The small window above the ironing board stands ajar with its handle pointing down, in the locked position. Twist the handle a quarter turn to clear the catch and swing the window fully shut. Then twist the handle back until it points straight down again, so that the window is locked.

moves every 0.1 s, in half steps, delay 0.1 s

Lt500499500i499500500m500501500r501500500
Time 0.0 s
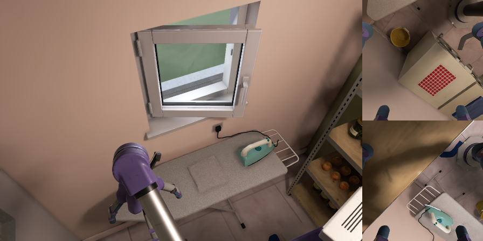C550 R742739466500600500406500465195t500390679i609500679m500609679r391500679 L463700335500600500594500535195t500610679i610500679m500390679r390500679

L508506509500496494500t500488500i488500500m500512500r512500500
L522516524502492487500i488500500m500512500r512500500
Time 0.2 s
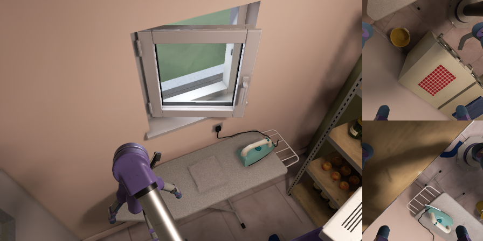C550 R742739466500600500406500465195t500390679i609500679m500609679r391500679 L464701336501600500593499536193t500606679i606500679m500394679r394500679

L535526541504486478500t500490500i489500500m500511500r511500500
L545534551505482470500t500494500i489500500m500511500r511500500
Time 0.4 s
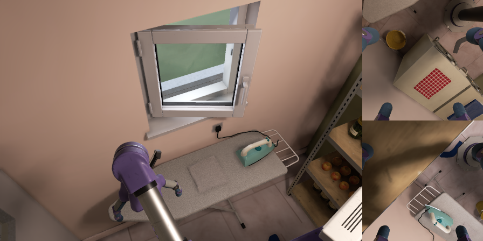C550 R742739466500600500406500465195t500390679i609500679m500609679r391500679 L468703340509600502591491541176t500598679i598500679m500402679r402500679

L549536556507480466500t500495500i489500500m500511500r511500500
L549536556506480465500t500495500i489500500m500511500r511500500
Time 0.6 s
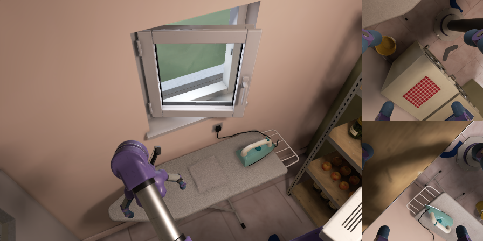C550 R742739466500600500406500465195t500390679i609500679m500609679r391500679 L473707346520598505586480547165t500594679i591500679m500409679r409500679

L546534553504480463500t500494500i489500500m500511500r511500500
L546532553504482463500t500492500i489500500m500511500r511500500
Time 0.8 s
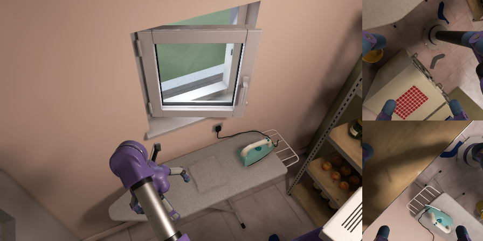C550 R742739466500600500406500465195t500390679i609500679m500609679r391500679 L479711352532594508579469553156t500591679i585500679m500415679r415500679

L545530551504482463500t500492500i489500500m500511500r511500500
L545526551504480463500t500491500i489500500m500512500r511500500
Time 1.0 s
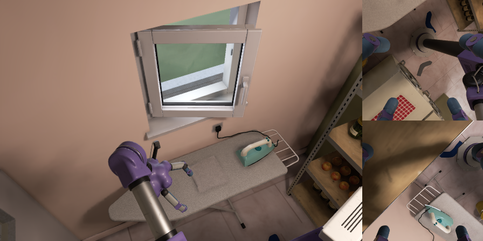C550 R742739466500600500406500465195t500390679i609500679m500609679r391500679 L484714358544589511571458557143t500585679i578500679m500422679r422500679

L545526551504480463500t500491500i488500500m500512500r512500500
L543524553504482463500t500491500i488500500m500512500r512500500
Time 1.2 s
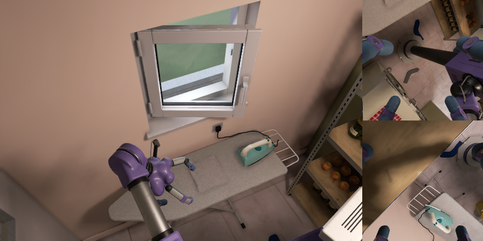C550 R742739466500600500406500465195t500390679i609500679m500609679r391500679 L489716363554583515560449562131t500580679i571500679m500429679r429500679

L545522554503482465500t500491500i488500500m500512500r512500500
L546522556501480463500t500491500i488500500m500512500r512500500
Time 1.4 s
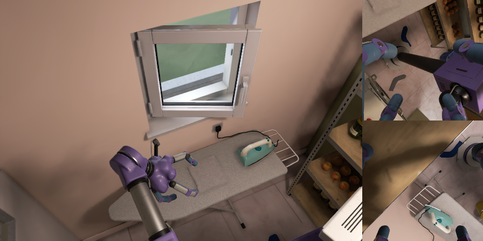C550 R742739466500600500406500465195t500390679i609500679m500609679r391500679 L494718369563575519549442565118t500574679i564500679m500436679r436500679

L544522557501480463500t500489500i488500500m500512500r512500500
L543522556501480463500t500488500i488500500m500513500r512500500
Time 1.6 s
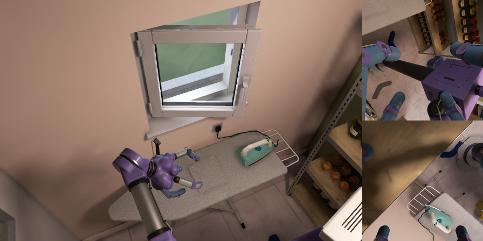C550 R742739466500600500406500465195t500390679i609500679m500609679r391500679 L500720375571566524536436568105t500568679i557500679m500443679r443500679

L544522557500480465500t500488500i487500500m500513500r513500500
L544520557500478465500t500487500i487500500m500513500r513500500
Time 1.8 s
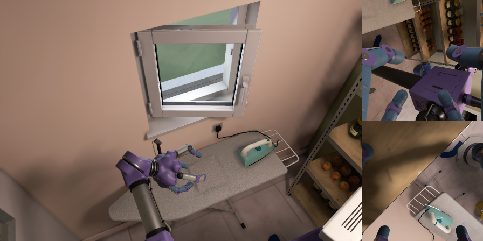C550 R742739466500600500406500465195t500390679i609500679m500609679r391500679 L505722382577557529523433571089t500560679i550500679m500451679r450500679

L543520556500478465500t500487500i494500500m500506500r506500500
L542522554499480463500t500487500i494500500m500505500r506500500
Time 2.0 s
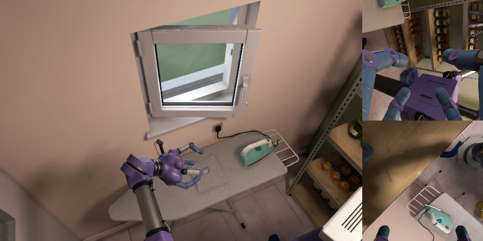C550 R742739466500600500406500465195t500390679i609500679m500609679r391500679 L511725389582544536505431573072t500550679i543500679m500458679r457500679

L543522553499480463500t500491500i498500500m500502500r502500500
L542520551500478465500t500494498i487500496m500513496r513500496
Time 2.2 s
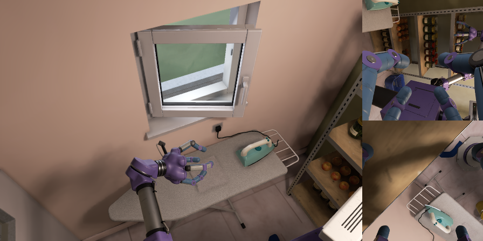C550 R742739466500600500406500465195t500390679i609500679m500609679r391500679 L514726394585536539495432573066t500545679i541500679m500459679r459500679

L541516547500478465500t500495500i499500500m500501500r501500500
L538516544500478465500t500491497i488500496m500511496r512500496
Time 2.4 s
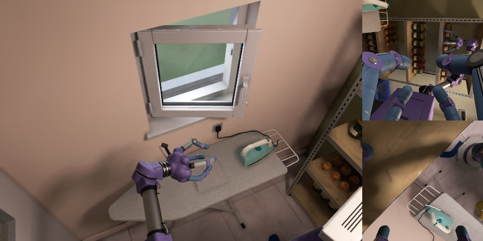C550 R742739465500600500406500465195t500390679i609500679m500609679r391500679 L519727399585525546481434573057t500542678i535500677m500465677r465500677

L538516541500478465500t500498501i505500502m500495502r495500502
L537512537500480465500i504500501m500496501r496500501
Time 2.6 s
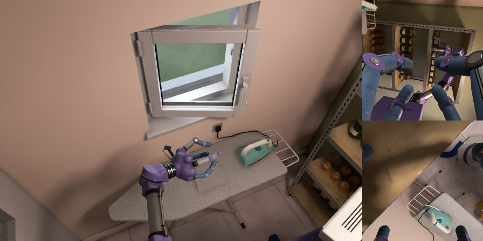C550 R742739466500600500406500465195t500390679i609500679m500609679r391500679 L524729405584511553464439571053t500538678i535500678m500465678r465500678

L535510533499480463500
L534512531497478465500
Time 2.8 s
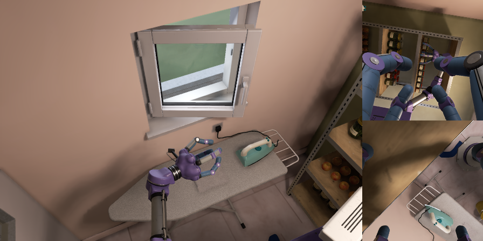C550 R742739466500600500406500465195t500390679i609500679m500609679r391500679 L526730407582503557454444569058t500539679i539500679m500462679r461500679

L532510525497478465500
L530508521496480466500
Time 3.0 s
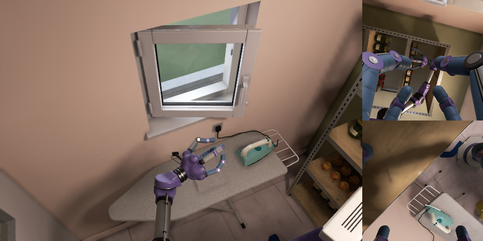C550 R742739466500600500406500465195t500390679i609500679m500609679r391500679 L530730411576492565439454565059t500540679i539500679m500461679r461500679

L530510518494480467500
L529510517493480466500
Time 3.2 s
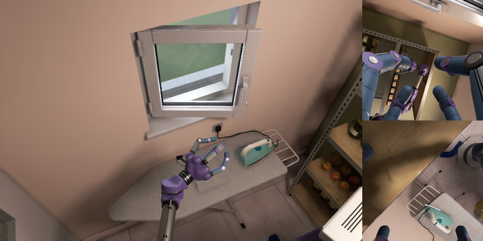C550 R742739466500600500406500465195t500390679i609500679m500609679r391500679 L532731413571486569432461562059t500540679i539500679m500461679r461500679

L526510514493480466500
L525510512489480467500
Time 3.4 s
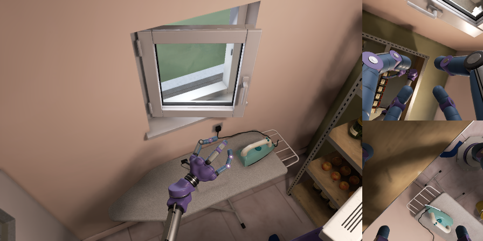C550 R742739466500600500406500465195t500390679i609500679m500609679r391500679 L535732415562478575422475557059t500540679i539500679m500461679r461500679

L525510510486480467500
L521510508484482468500
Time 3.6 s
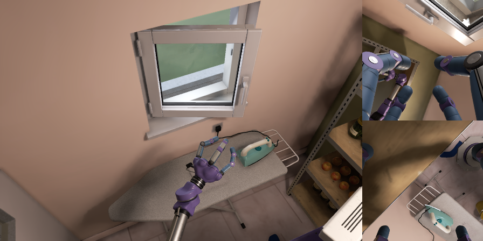C550 R742739466500600500406500465195t500390679i609500679m500609679r391500679 L537733416556476580417485554059t500540679i539500679m500461679r461500679

L517512506483486470500
L512510508483488472500
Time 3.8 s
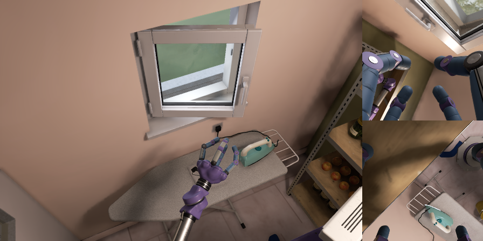C550 R742739466500600500406500465195t500390679i609500679m500609679r391500679 L539734416548475584413498549059t500540679i539500679m500461679r461500679

L508508509483490475500
L504506513484492480500
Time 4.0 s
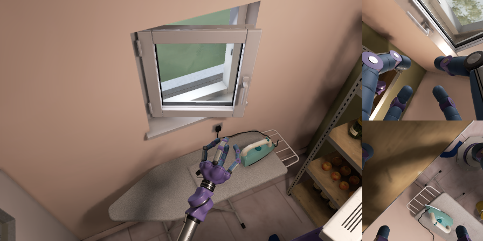C550 R742739466500600500406500465195t500390679i609500679m500609679r391500679 L539735417543476587412510546059t500540679i540500679m500461679r461500679

L502506514485496484500
L504506516485498484500
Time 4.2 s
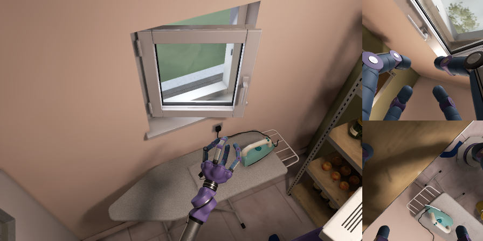C550 R742739466500600500406500465195t500390679i609500679m500609679r391500679 L540736419540478589412518544059t500540679i540500679m500461679r461500679

L501504518485500484500
L499502523485502484500
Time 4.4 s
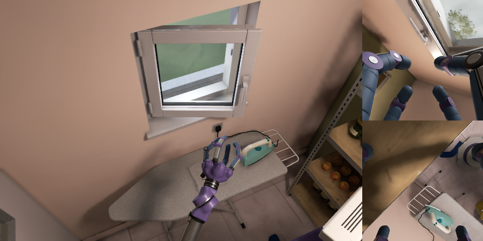C550 R742739466500600500406500465195t500390679i609500679m500609679r391500679 L540736421538480590413526543059t500540679i540500679m500461679r461500679

L500504527485502484500
L503502530486504485500
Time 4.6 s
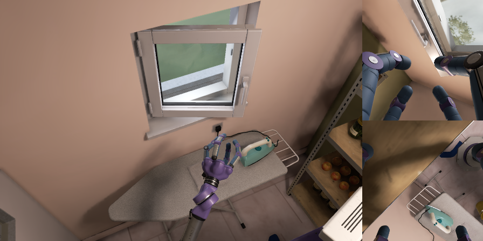C550 R742739466500600500406500465195t500390679i609500679m500609679r391500679 L540737424538483591416535542059t500540679i540500679m500461679r461500679

L504500534486506485500
L504500537485506487500
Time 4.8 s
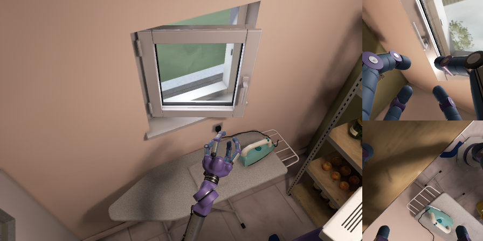C550 R742739466500600500406500465195t500390679i609500679m500609679r391500679 L540737427540485591419540542059t500540679i540500679m500461679r461500679

L510500543485506487500
L515498549484508485500
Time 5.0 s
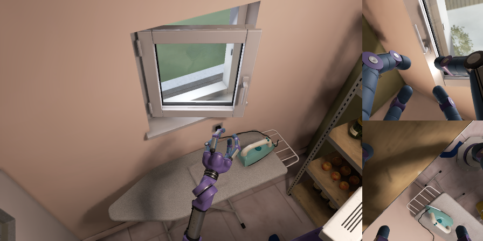C550 R742739466500600500406500465195t500390679i609500679m500609679r391500679 L541737432541488590422546542059t500540679i540500679m500461679r461500679

L516496553484510485500
L518494554485510487500
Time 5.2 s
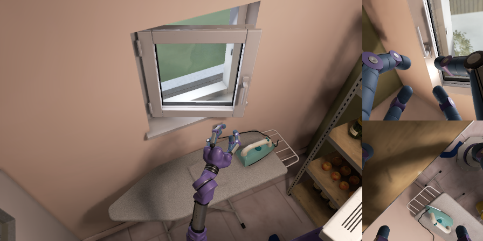C550 R742739466500600500406500465195t500390679i609500679m500609679r391500679 L543736437544491589426553542059t500540679i540500679m500461679r461500679

L520494557484510488500
L521496546486508491500
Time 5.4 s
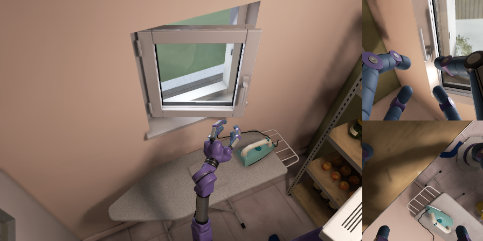C550 R742739466500600500406500465195t500390679i609500679m500609679r391500679 L546736445548494587432560542059t500540679i540500679m500461679r461500679

L510498523493504495500
L501500504
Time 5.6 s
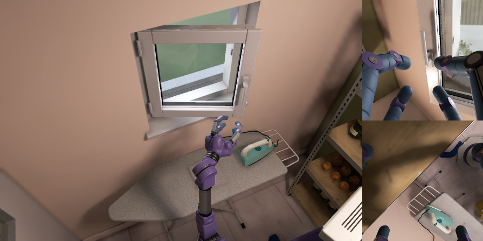C550 R742739466500600500406500465195t500390679i609500679m500609679r391500679 L547736446549495587433561541059t500540679i540500679m500461679r461500679

hold
hold
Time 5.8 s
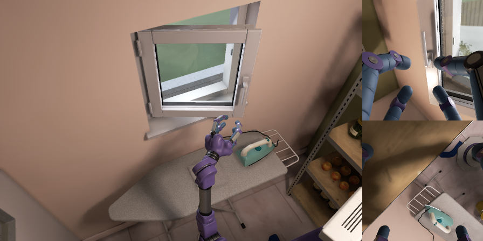C550 R742739466500600500406500465195t500390679i609500679m500609679r391500679 L547736446549495587433561541059t500540679i540500679m500461679r461500679

L513500526499500499500t500494500i495500500m500505500r505500500
L526500555496500496500
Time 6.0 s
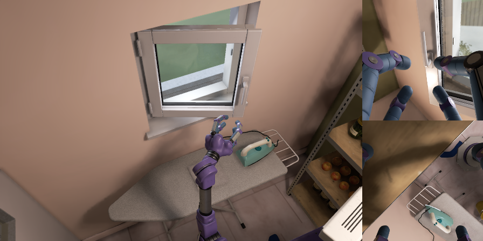C550 R742739465500600500406500465195t500390679i609500679m500609679r391500679 L548736448549495587433562541058t500539679i539500679m500461679r461500679

L542500578493502495500t500494500i495500500r505500500
L546500585493500495500t500497499i497500499m500503499r503500499
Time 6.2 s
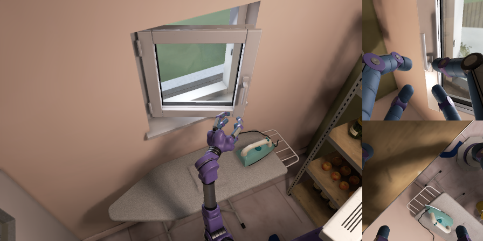C550 R742739466500600500406500465195t500390679i609500679m500609679r391500679 L552736456550496587434564540049t500534679i535500679m500465679r465500679

L549502591492500494500t500491496i487500495m500513495r513500495
L549502591490500495500t500496498i495500498m500505498r505500498
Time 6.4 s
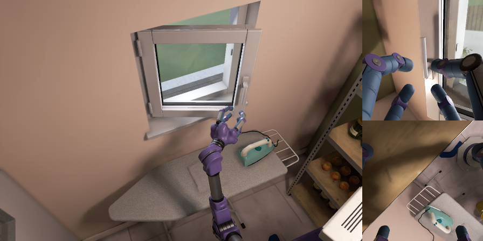C550 R742739466500600500406500465195t500390679i609500679m500609679r391500679 L557736466550498587436566539043t500531678i532500678m500468678r468500678

L545502584492500497500t500493497i490500496m500509496r510500496
L540502572493500495500t500505502i505500503m500495503r495500503
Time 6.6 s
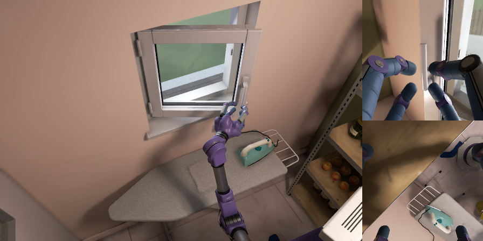C550 R742739466500600500406500465195t500390679i609500679m500609679r391500679 L562736475550500586437568537035t500527676i527500676m500473676r473500676

L530502556
L521500538497498497500
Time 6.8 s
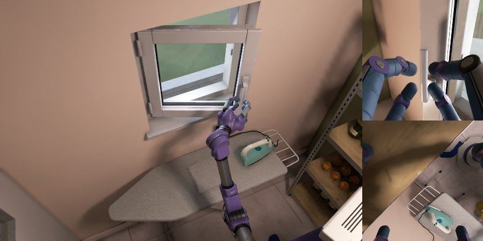C550 R742739466500600500406500465195t500390679i609500679m500609679r391500679 L566736482551501586438570536041t500531678i530500678m500470678r470500678

L509500519t500502501i503500501r497500501
hold
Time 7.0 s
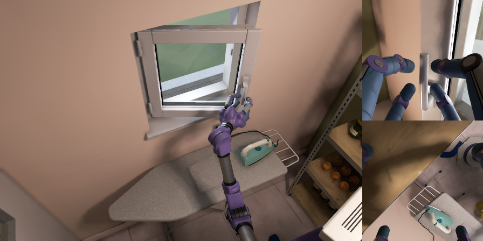C550 R742739466500600500406500465195t500390679i609500679m500609679r391500679 L567736484550501586438571535045t500532678i532500679m500468679r468500679

hold
Lm500499500
L501500501
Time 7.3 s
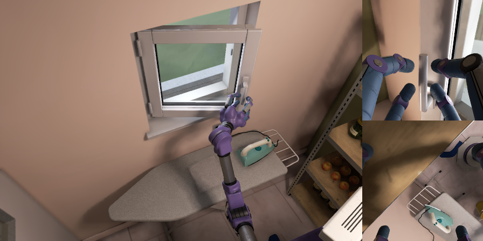C550 R742739466500600500406500465195t500390679i609500679m500609679r391500679 L567736484550501587438571535045t500533679i532500679m500468679r468500679

L507500510
L512500519
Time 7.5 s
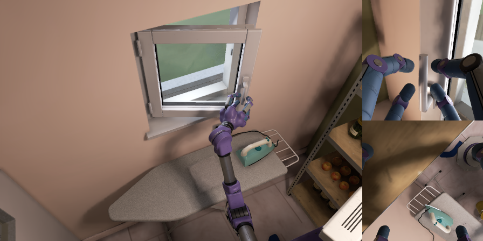C550 R742739466500600500406500465195t500390679i609500679m500609679r391500679 L568736485550501587438571535046t500533679i532500679m500467679r468500679

L512500522
L508502520500500503500
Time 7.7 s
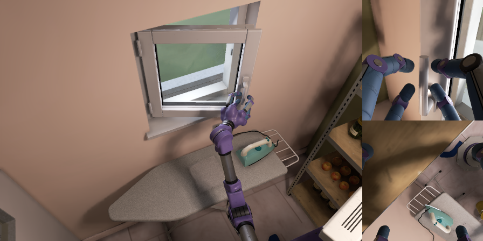C550 R742739466500600500406500465195t500390679i609500679m500609679r391500679 L569736488550501587438570535046t500533679i532500679m500467679r468500679

L488498516501498513500
L470494512502494523500
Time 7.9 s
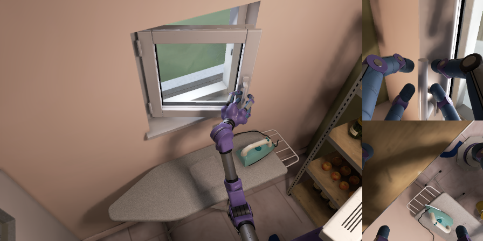C550 R742739466500600500406500465195t500390679i609500679m500609679r391500679 L568736490549503587434566535046t500533679i533499679m500467679r468500679

L464492506502492531500
L467492503501492537500
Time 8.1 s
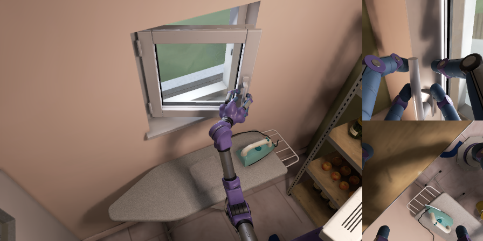C550 R743739465500600500406500465195t500390679i609500679m500609679r391500679 L565735490546508588426558533048t500533679i539495681m502465679r468500679

L467492500504494540500i494505498
L467488500504494540500i492506497m498503499
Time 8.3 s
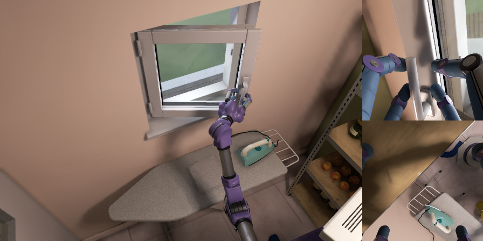C550 R742739466500600500406500465195t500390679i609500679m500609679r391500679 L562735490543513589418546533048t500533679i538494680m502465680r468500679

L469486499503494541500i491507497
L472484499504494543500i490507497m497504499
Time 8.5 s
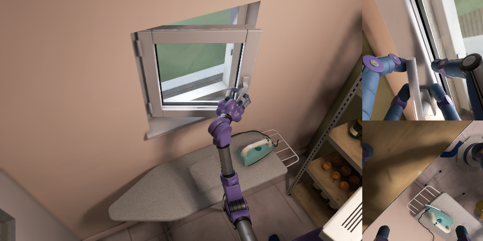C550 R742739466500600500406500465195t500390679i609500679m500609679r391500679 L560734490540517590413537532048t500533679i538495680m501465680r468500679

L472482499505494541500i489508497m497505499
L475478499504496540500i489509496
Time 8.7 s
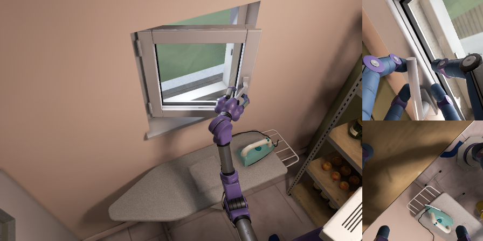C550 R742739466500600500406500465195t500390679i609500679m500609679r391500679 L557732490535522591407519531048t500533679i536496680m500465680r468500679

L475476499504496540500i489510496m498505498
L477474499505496541500i489510496m498505498
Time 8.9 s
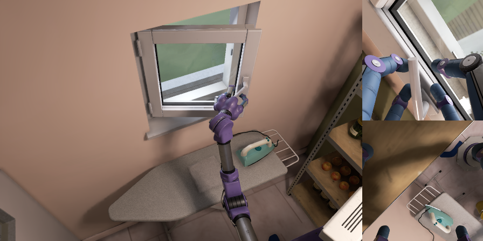C550 R742739466500600500406500465195t500390679i609500679m500609679r391500679 L555730490532525591405509530047t500533679i535497680m500466680r468500679

L480472499505496541500i489509496
L482472498507496540500i490509496
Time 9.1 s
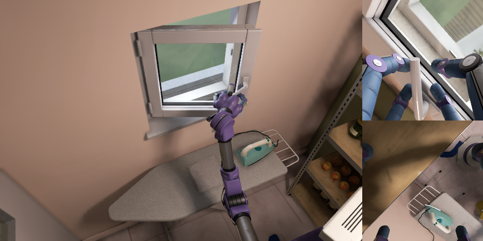C550 R742739466500600500406500465195t500390679i609500679m500609679r391500679 L553728490527528592405494529046t500533679i533500679m499467679r468500679

L485470498507496540500
L486470497505498541500
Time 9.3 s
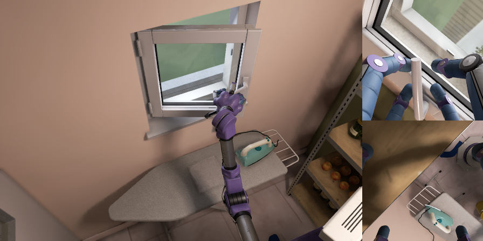C550 R742739466500600500406500465195t500390679i609500679m500609679r391500679 L551726490522529593406480528045t500533679i532501679m499468679r468500679

L489466497505498541500i491507496
L490466498507498540500
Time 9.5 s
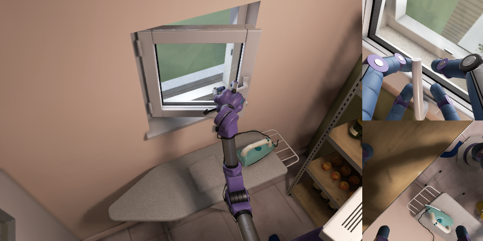C550 R742739466500600500406500465195t500390679i609500679m500609679r391500679 L550722490516531594411463527045t500533679i532501679m499468679r468500679

L494466497507498540500i492506496m500502499
L496466496505498541500
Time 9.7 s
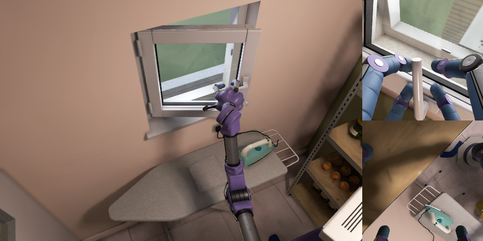C550 R742739466500600500406500465195t500390679i609500679m500609679r391500679 L549720490512531594416453526045t500533679i532501679m499468679r468500679

L499466496505498541500
L500466497507500540500m500502499
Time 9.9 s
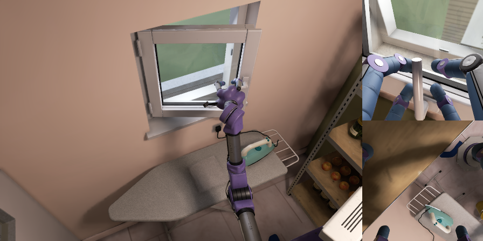C550 R742739466500600500406500465195t500390679i609500679m500609679r391500679 L549716490506530595426438525045t500533679i532501679m500468679r468500679

L503470497506500536500i492505496
L504478496503500527500i493505496m500501499
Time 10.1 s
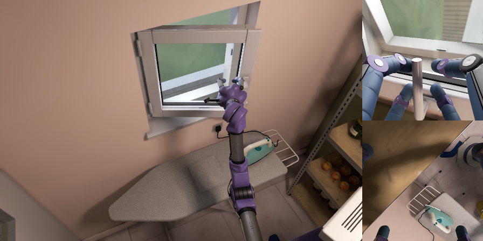C550 R742739466500600500406500465195t500390679i609500679m500609679r391500679 L549714490503529596434429524045t500533679i533499679m500468679r468500679

L502500496501500504500
L498516491501500486500
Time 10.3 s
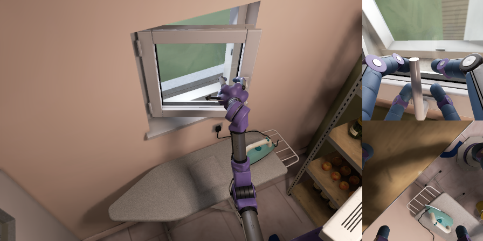C550 R742739466500600500406500465195t500390679i609500679m500609679r391500679 L549714490503529596435428524045t500533679i534499679m500468678r468500679

L496516493501500486500
L499510499m500499500
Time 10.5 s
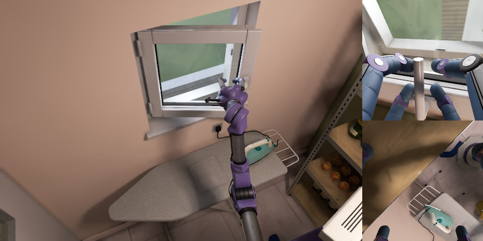C550 R742739466500600500406500465195t500390679i609500679m500609679r391500679 L549715489504528596430432523044t500533679i529504677m500469678r468500679

Li496501499m500499501
Li498501500
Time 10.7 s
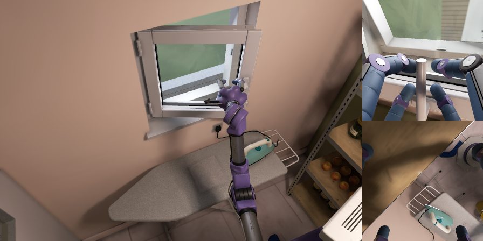C550 R742739466500600500406500465195t500390679i609500679m500609679r391500679 L549716489504528596430432523045t500533679i527505676m500468678r468500679

L500500497t500494500i502497501m500504501r506500500
L498494477499502501500t500488500i505496502m500511500r512500500
L496490457500504500500t500488500i506496502m500512500r512500500
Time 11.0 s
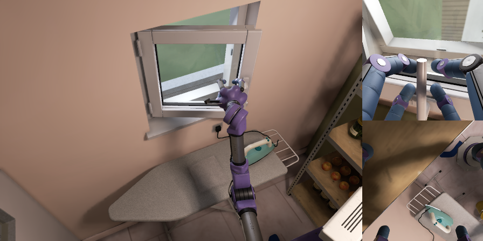C550 R742739466500600500406500465195t500390679i609500679m500609679r391500679 L549716488505529596430432524041t500530679i528503677m500469679r470500679

L495492459499504499500t500498499i498498500m500504498r503500498
L498496474499504499500t500491495i481499494m500516492r514500492
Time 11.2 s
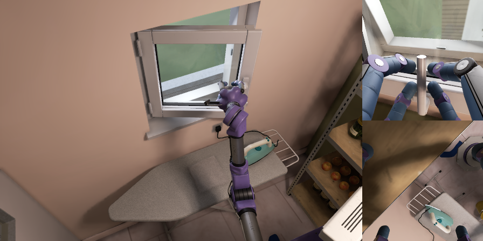C550 R742739465500600500406500465195t500390679i609500679m500609679r391500679 L548714482506528596431432525024t500522679i532501678m500478679r478500679

L499498490t500483489i468499485m500526484r525500484
Lt500498501i500499502m500501502r500500502
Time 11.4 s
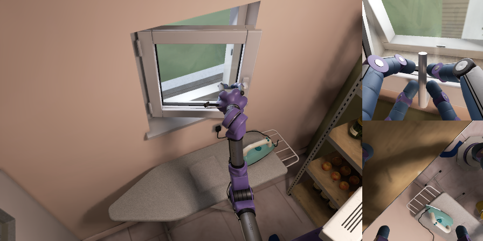C550 R742739466500600500406500465195t500390679i609500679m500609679r391500679 L548714481507528596431433525016t500518676i522500675m500483675r483500675

Lt500504505i506500506m500493506r493500507
Li508500507r493499507
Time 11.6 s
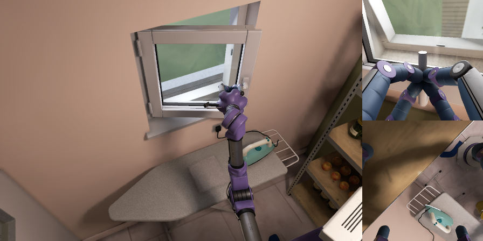C550 R742739466500600500406500465195t500390679i609500679m500609679r391500679 L548714481507529596431433526008t500515675i516500674m500487674r487501674

Li500500503
Lt500497499i497500498m500503499r504500498
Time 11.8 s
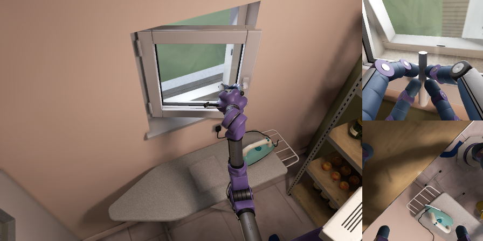C550 R742739466500600500406500465195t500390679i609500679m500609679r391500679 L548714481507529595431433526017t500518679i521500679m500482678r482500679

L501504507t500499500i497500500m500500501r500500499
L502506520501500499500t500501500r499500500
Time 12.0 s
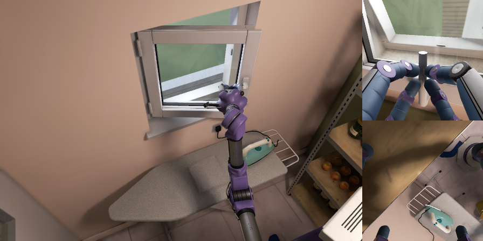C550 R742739466500600500406500465195t500390679i609500679m500609679r391500679 L548714482507529595431433526014t500517678i519500678m500483678r484500678

L506504536503496497500
L508502553503492497500t500501500
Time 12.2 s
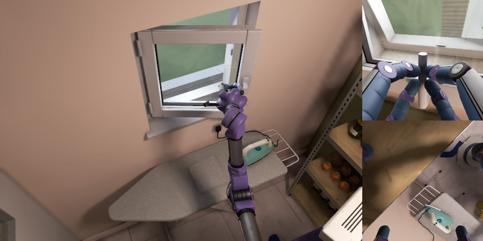C550 R742739465500600500406500465195t500390679i609500679m500609679r391500679 L549715485507528596430433524017t500518679i519500679m501481679r481501679

L511502577504488499500
L510502594504482499500m498501499
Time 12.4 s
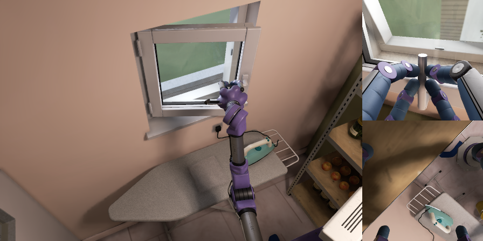C550 R742739465500600500406500465195t500390679i609500679m500609679r391500679 L549715492503527596428433521018t500519679i519499679m501481680r481500679

L507502599504480499500i498501499
L503502601504480499500m498501499
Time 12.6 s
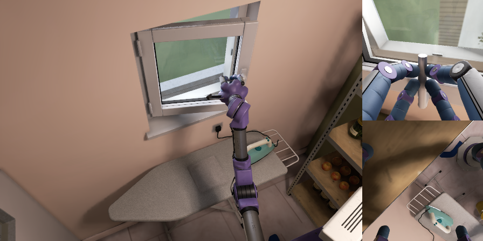C550 R742739466500600500406500465195t500390679i609500679m500609679r391500679 L550715503496526596427434515018t500519679i519499679m501481679r481500679

L497502600504478499500t500499500r501499500
L493502596506478500500
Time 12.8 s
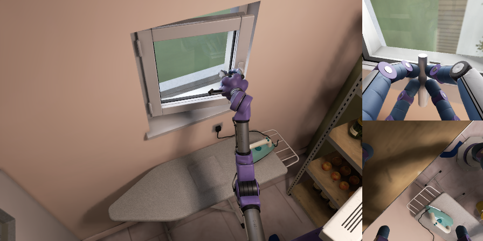C550 R742739465500600500406500465195t500390679i609500679m500609679r391500679 L549715514489525596425434509018t500519679i519499679m500481679r481500679

L491502585508482500500
L490502569508484500500m500501500r502499500
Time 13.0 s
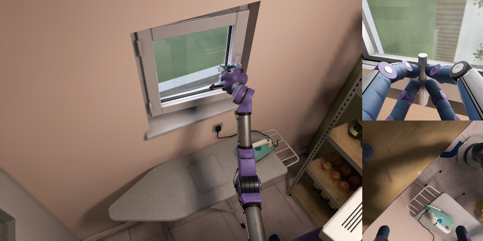C550 R742739466500600500406500465195t500390679i609500679m500609679r391500679 L548715523483523596425434503018t500519679i519499679m499481679r481500679

L491502546507488502500
L495502530507494502500t500498499i498502499r501500499
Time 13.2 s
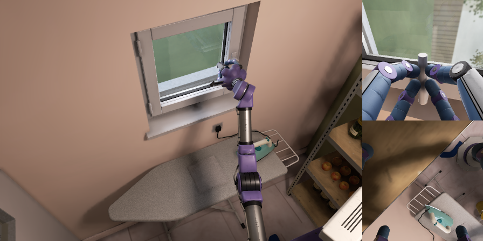C550 R742739466500600500406500465195t500390679i609500679m500609679r391500679 L547715529478521595426433498017t500519679i518500679m500482679r482500679

L497502514506496500500i499501500
L497502508503498500500t500499500
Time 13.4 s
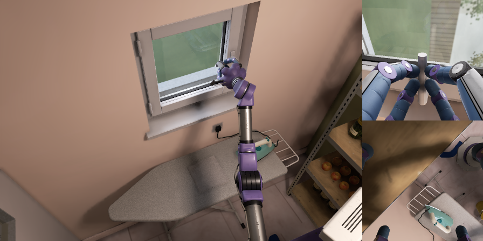C550 R742739465500600500406500465195t500390679i609500679m500609679r391500679 L547715530476519595426433495017t500518678i519498679m501481680r482500679

hold
L497502506i498503499
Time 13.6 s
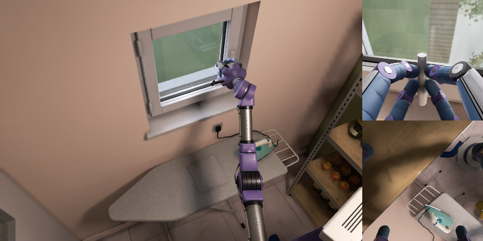C550 R742739465500600500406500465195t500390679i609500679m500609679r391500679 L547715530476519595426433495017t500518679i519498679m502481680r482500678

hold
L494502505i498504499m497502498
L493504507501500499500
L491512508503500492500t500501500m497503498
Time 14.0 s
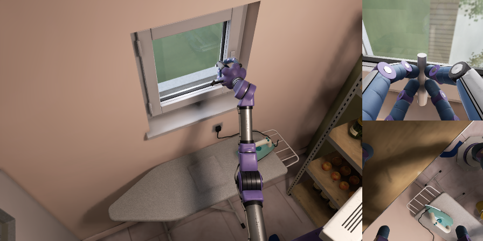C550 R742739465500600500406500465195t500390679i609500679m500609679r391500679 L547715530476518595426433495018t500517679i519498679m501480679r482500678

L493524507506500483500i498505499
L497540508508500473500i498505500m496504499
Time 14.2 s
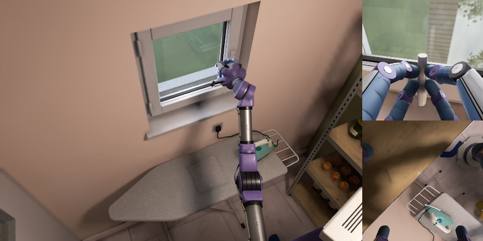C550 R743739465500600500406500465195t500390679i609500679m500609679r391500679 L547715530477517596422437493019t500518679i519499679m501480679r482500678

L498550510509500465500i498505500
L501550513507502461500r500499500
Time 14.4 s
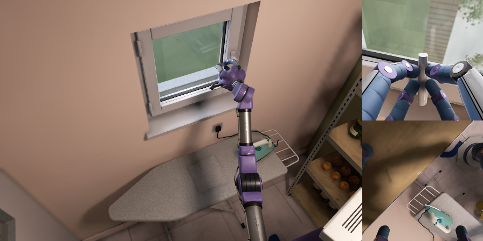C550 R742739465500600500406500465195t500390679i609500679m500609679r391500679 L547720530480516597414450490018t500519679i518500679m500482679r481502679

L505550514507502461500t500499500
L506546516506502459500r501497500
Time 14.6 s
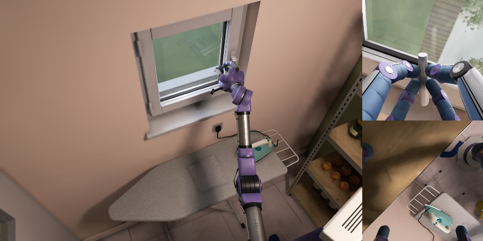C550 R742739465500600500406500465195t500390679i609500679m500609679r391500679 L548723530482515597409460489018t500519679i518500679m499482679r480502679

L511544517503502459500t500498500
L511538517502502460500m499502499r502496500
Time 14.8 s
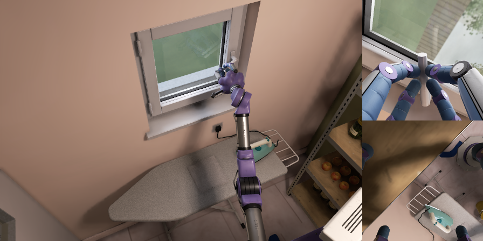C550 R742739465500600500406500465195t500390679i609500679m500609679r391500679 L549726531485515598404474489017t500519679i518500679m499482679r480502680

L512538519502504460500r503496499
L515534519503504462500r504495499
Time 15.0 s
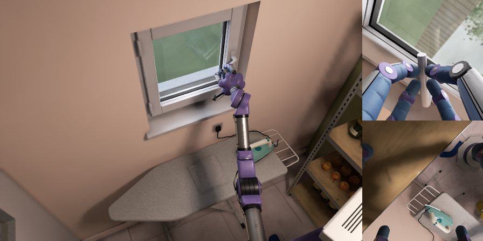C550 R742739465500600500406500465195t500390679i609500679m500609679r391500679 L551728531487516598401487489017t500519679i518499679m499482679r480502680

L516532520503504462500r504495498
L519532521503504462500
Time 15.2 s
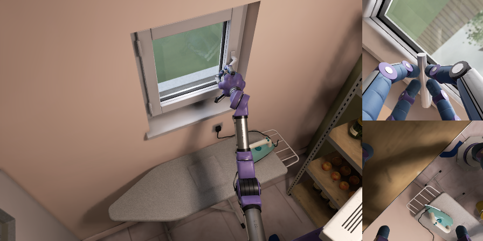C550 R742739465500600500406500465195t500390679i609500679m500609679r391500679 L552730532490515598400501490017t500519679i519499679m499482679r480502680

L520530519502506460500m500502499r504494498
L522528521503506462500i497506499r505494498
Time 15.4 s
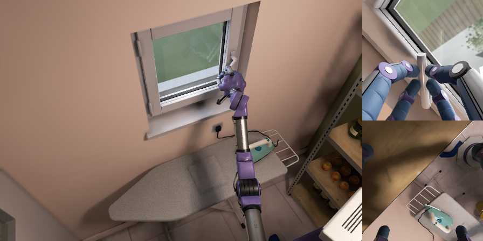C550 R742739465500600500406500465195t500390679i609500679m500609679r391500679 L555732533495515599402519492017t500519679i519499680m499482679r480502680

L523526519503508462500t500498500
L526524519503508462500i497506498m500501499r505493498
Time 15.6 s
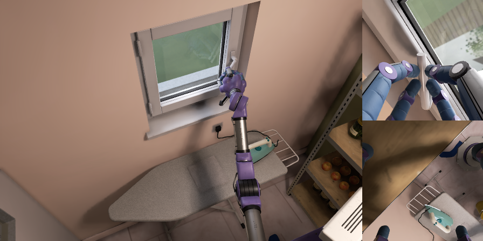C550 R742739465500600500406500465195t500390679i609500679m500609679r391500679 L557734534499513599405532495016t500519679i519499680m499482679r480502680

L526522519503508465500t500498499r506493497
L526520519503510465500t500498499r506493497
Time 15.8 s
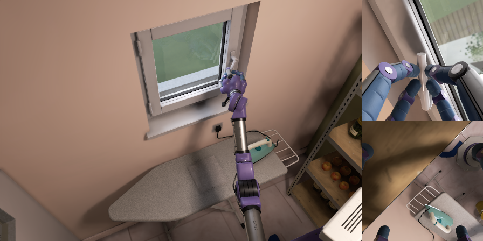C550 R742739465500600500406500465195t500390679i609500679m500609679r391500679 L559734535501512599409541496016t500518680i519499680m500482678r480502680

L529518520506510465500i496506498
L529516520507510463500t500498499r507492497
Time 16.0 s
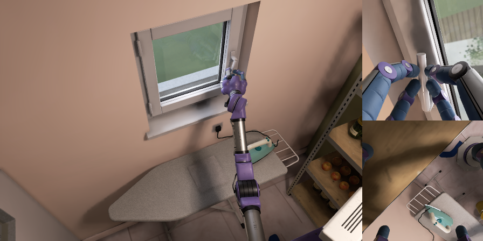C550 R742739465500600500406500465195t500390679i609500679m500609679r391500679 L561735536506509599415552500016t500518679i519499679m500482678r480502679

L532514520506512465500i495506497
L528510518505510470500i495507497
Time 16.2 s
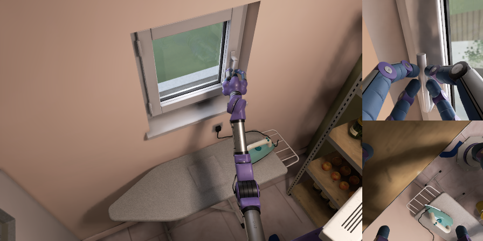C550 R742739465500600500406500465195t500390679i609500679m500609679r391500679 L564736537510505599423563505016t500518679i520499679m500482678r480502679

L522510515505508479500r508491497
L522508515502506487500
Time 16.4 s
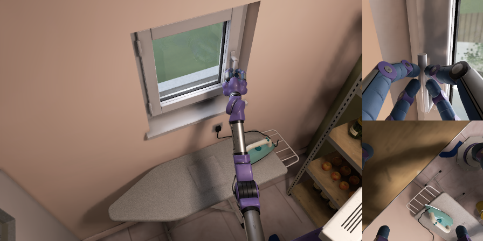C550 R742738465500600500406500465195t500390679i609500679m500609679r391500679 L564736538512501599429570508017t500518679i519501679m501482678r481501679

Lm499501500
R503502503 Li494505497
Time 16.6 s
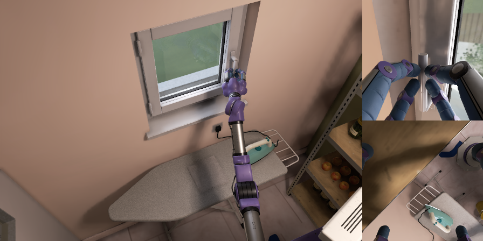C550 R742738465500600500406500465195t500390679i609500679m500609679r391500679 L564736538512501599429570508017t500518679i519501679m501482678r481501679

Lm498501500
L521508511t500505499i501504497m498494500r501491497
L510510502t500519500i515504498m498480500r487491497
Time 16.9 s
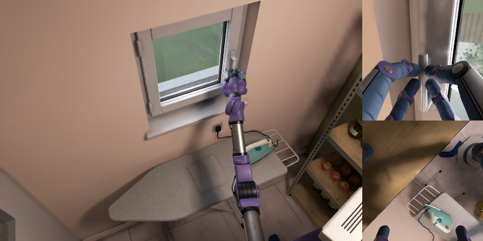C550 R742738465500600500406500465195t500390679i609500679m500609679r391500679 L564736537512501599429570508017t500519679i519501679m501482679r481501679

L500510489499506499500t500521499i522503498m498473500r480491497
R501502501 L493504471499510499500t500523498i521499500m500481500r481492496
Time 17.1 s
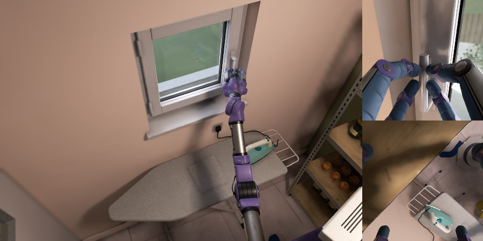C550 R742739465500600500406500465195t500390679i609500679m500609679r391500679 L565737537513501599430571508038t500530679i525505677m499472678r473498678

L485496451499512501500t500508500i511496502m501492501r486495498
R500500500 L476500432499512501500t500501501i503496502m501500500r494504501
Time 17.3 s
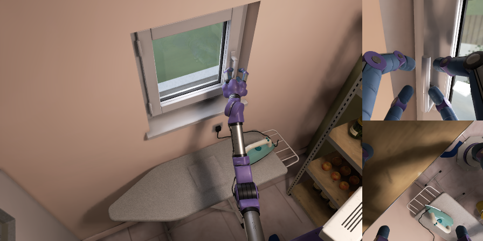C550 R743739465500600500406500465195t500390679i609500679m500609679r391500679 L564737534516502599430571510064t500543677i539504677m499459678r462492675

L471502418499512501500t500496502r500507504
L463502409500510500500r503507503
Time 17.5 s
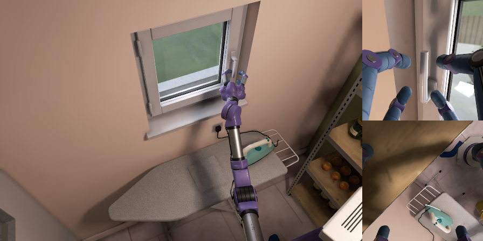C550 R742739466500600500406500465195t500390679i609500679m500609679r391500679 L561737526520502598430571512063t500542678i541501678m500459679r457494676

R499498499 L456504410500506500500m500501500
L451506415500504500500t500499500
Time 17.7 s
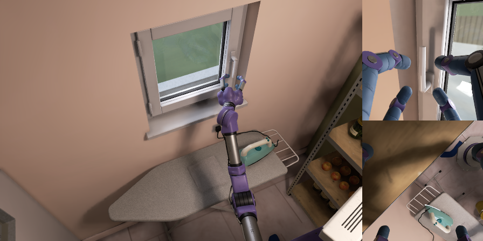C550 R743739465500600500406500465195t500390679i609500679m500609679r391500679 L557737516522502597431571514061t500540679i540500678m500459678r459499679

L448506417
L444506418
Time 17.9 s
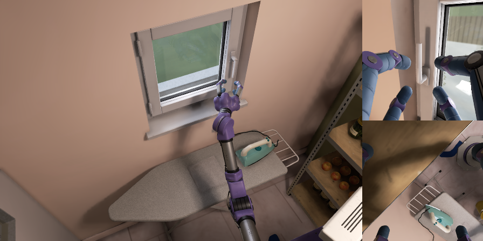C550 R742739465500600500406500465195t500390679i609500679m500609679r391500679 L552738507523502597431571515060t500540679i540500678m500460679r460500679

L442508423500502500500
L452506436501502499500
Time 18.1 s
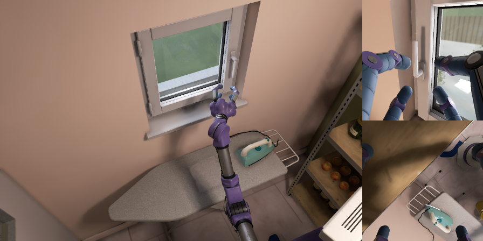C550 R742739465500600500406500465195t500390679i609500679m500609679r391500679 L546739499523502597431571515060t500540679i540500678m500460679r460500679

R499500501 L465504453
L483502475
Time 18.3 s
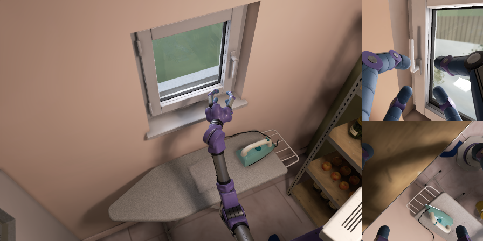C550 R742739465500600500406500465195t500390679i609500679m500609679r391500679 L541739493524501597431571516060t500540679i540500678m500460679r460500679

hold
hold
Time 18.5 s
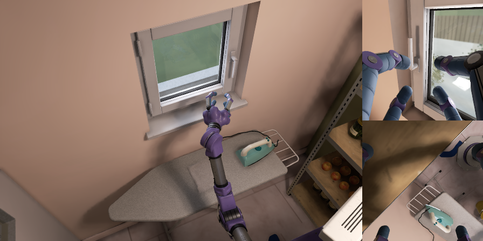C550 R742739466500600500406500465195t500390679i609500679m500609679r391500679 L540740491524501597431571516060t500540679i540500678m500460679r460500679

hold
hold
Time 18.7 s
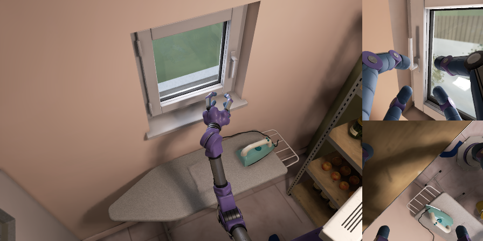C550 R742739466500600500406500465195t500390679i609500679m500609679r391500679 L540740491524501597431571516060t500540679i540500678m500460679r460500679

hold
hold
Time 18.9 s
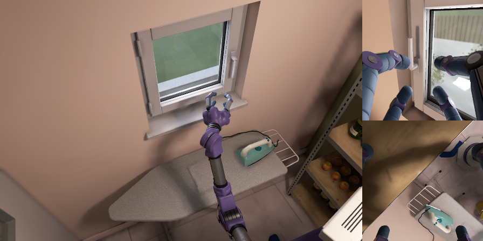C550 R742739466500600500406500465195t500390679i609500679m500609679r391500679 L540740491524501597431571516060t500540679i540500678m500460679r460500679

hold
hold
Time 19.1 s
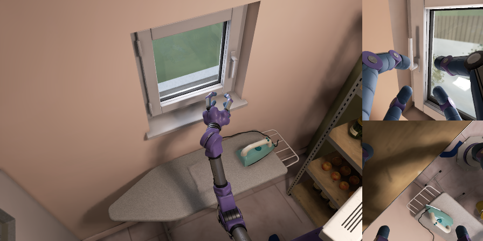C550 R742739466500600500406500465195t500390679i609500679m500609679r391500679 L540740491524501597431571516060t500540679i540500678m500460679r460500679

hold
hold
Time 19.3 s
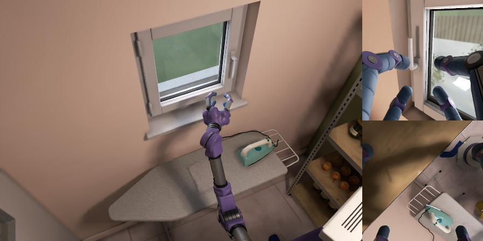C550 R742739466500600500406500465195t500390679i609500679m500609679r391500679 L540740491524501597431571516060t500540679i540500678m500460679r460500679

done
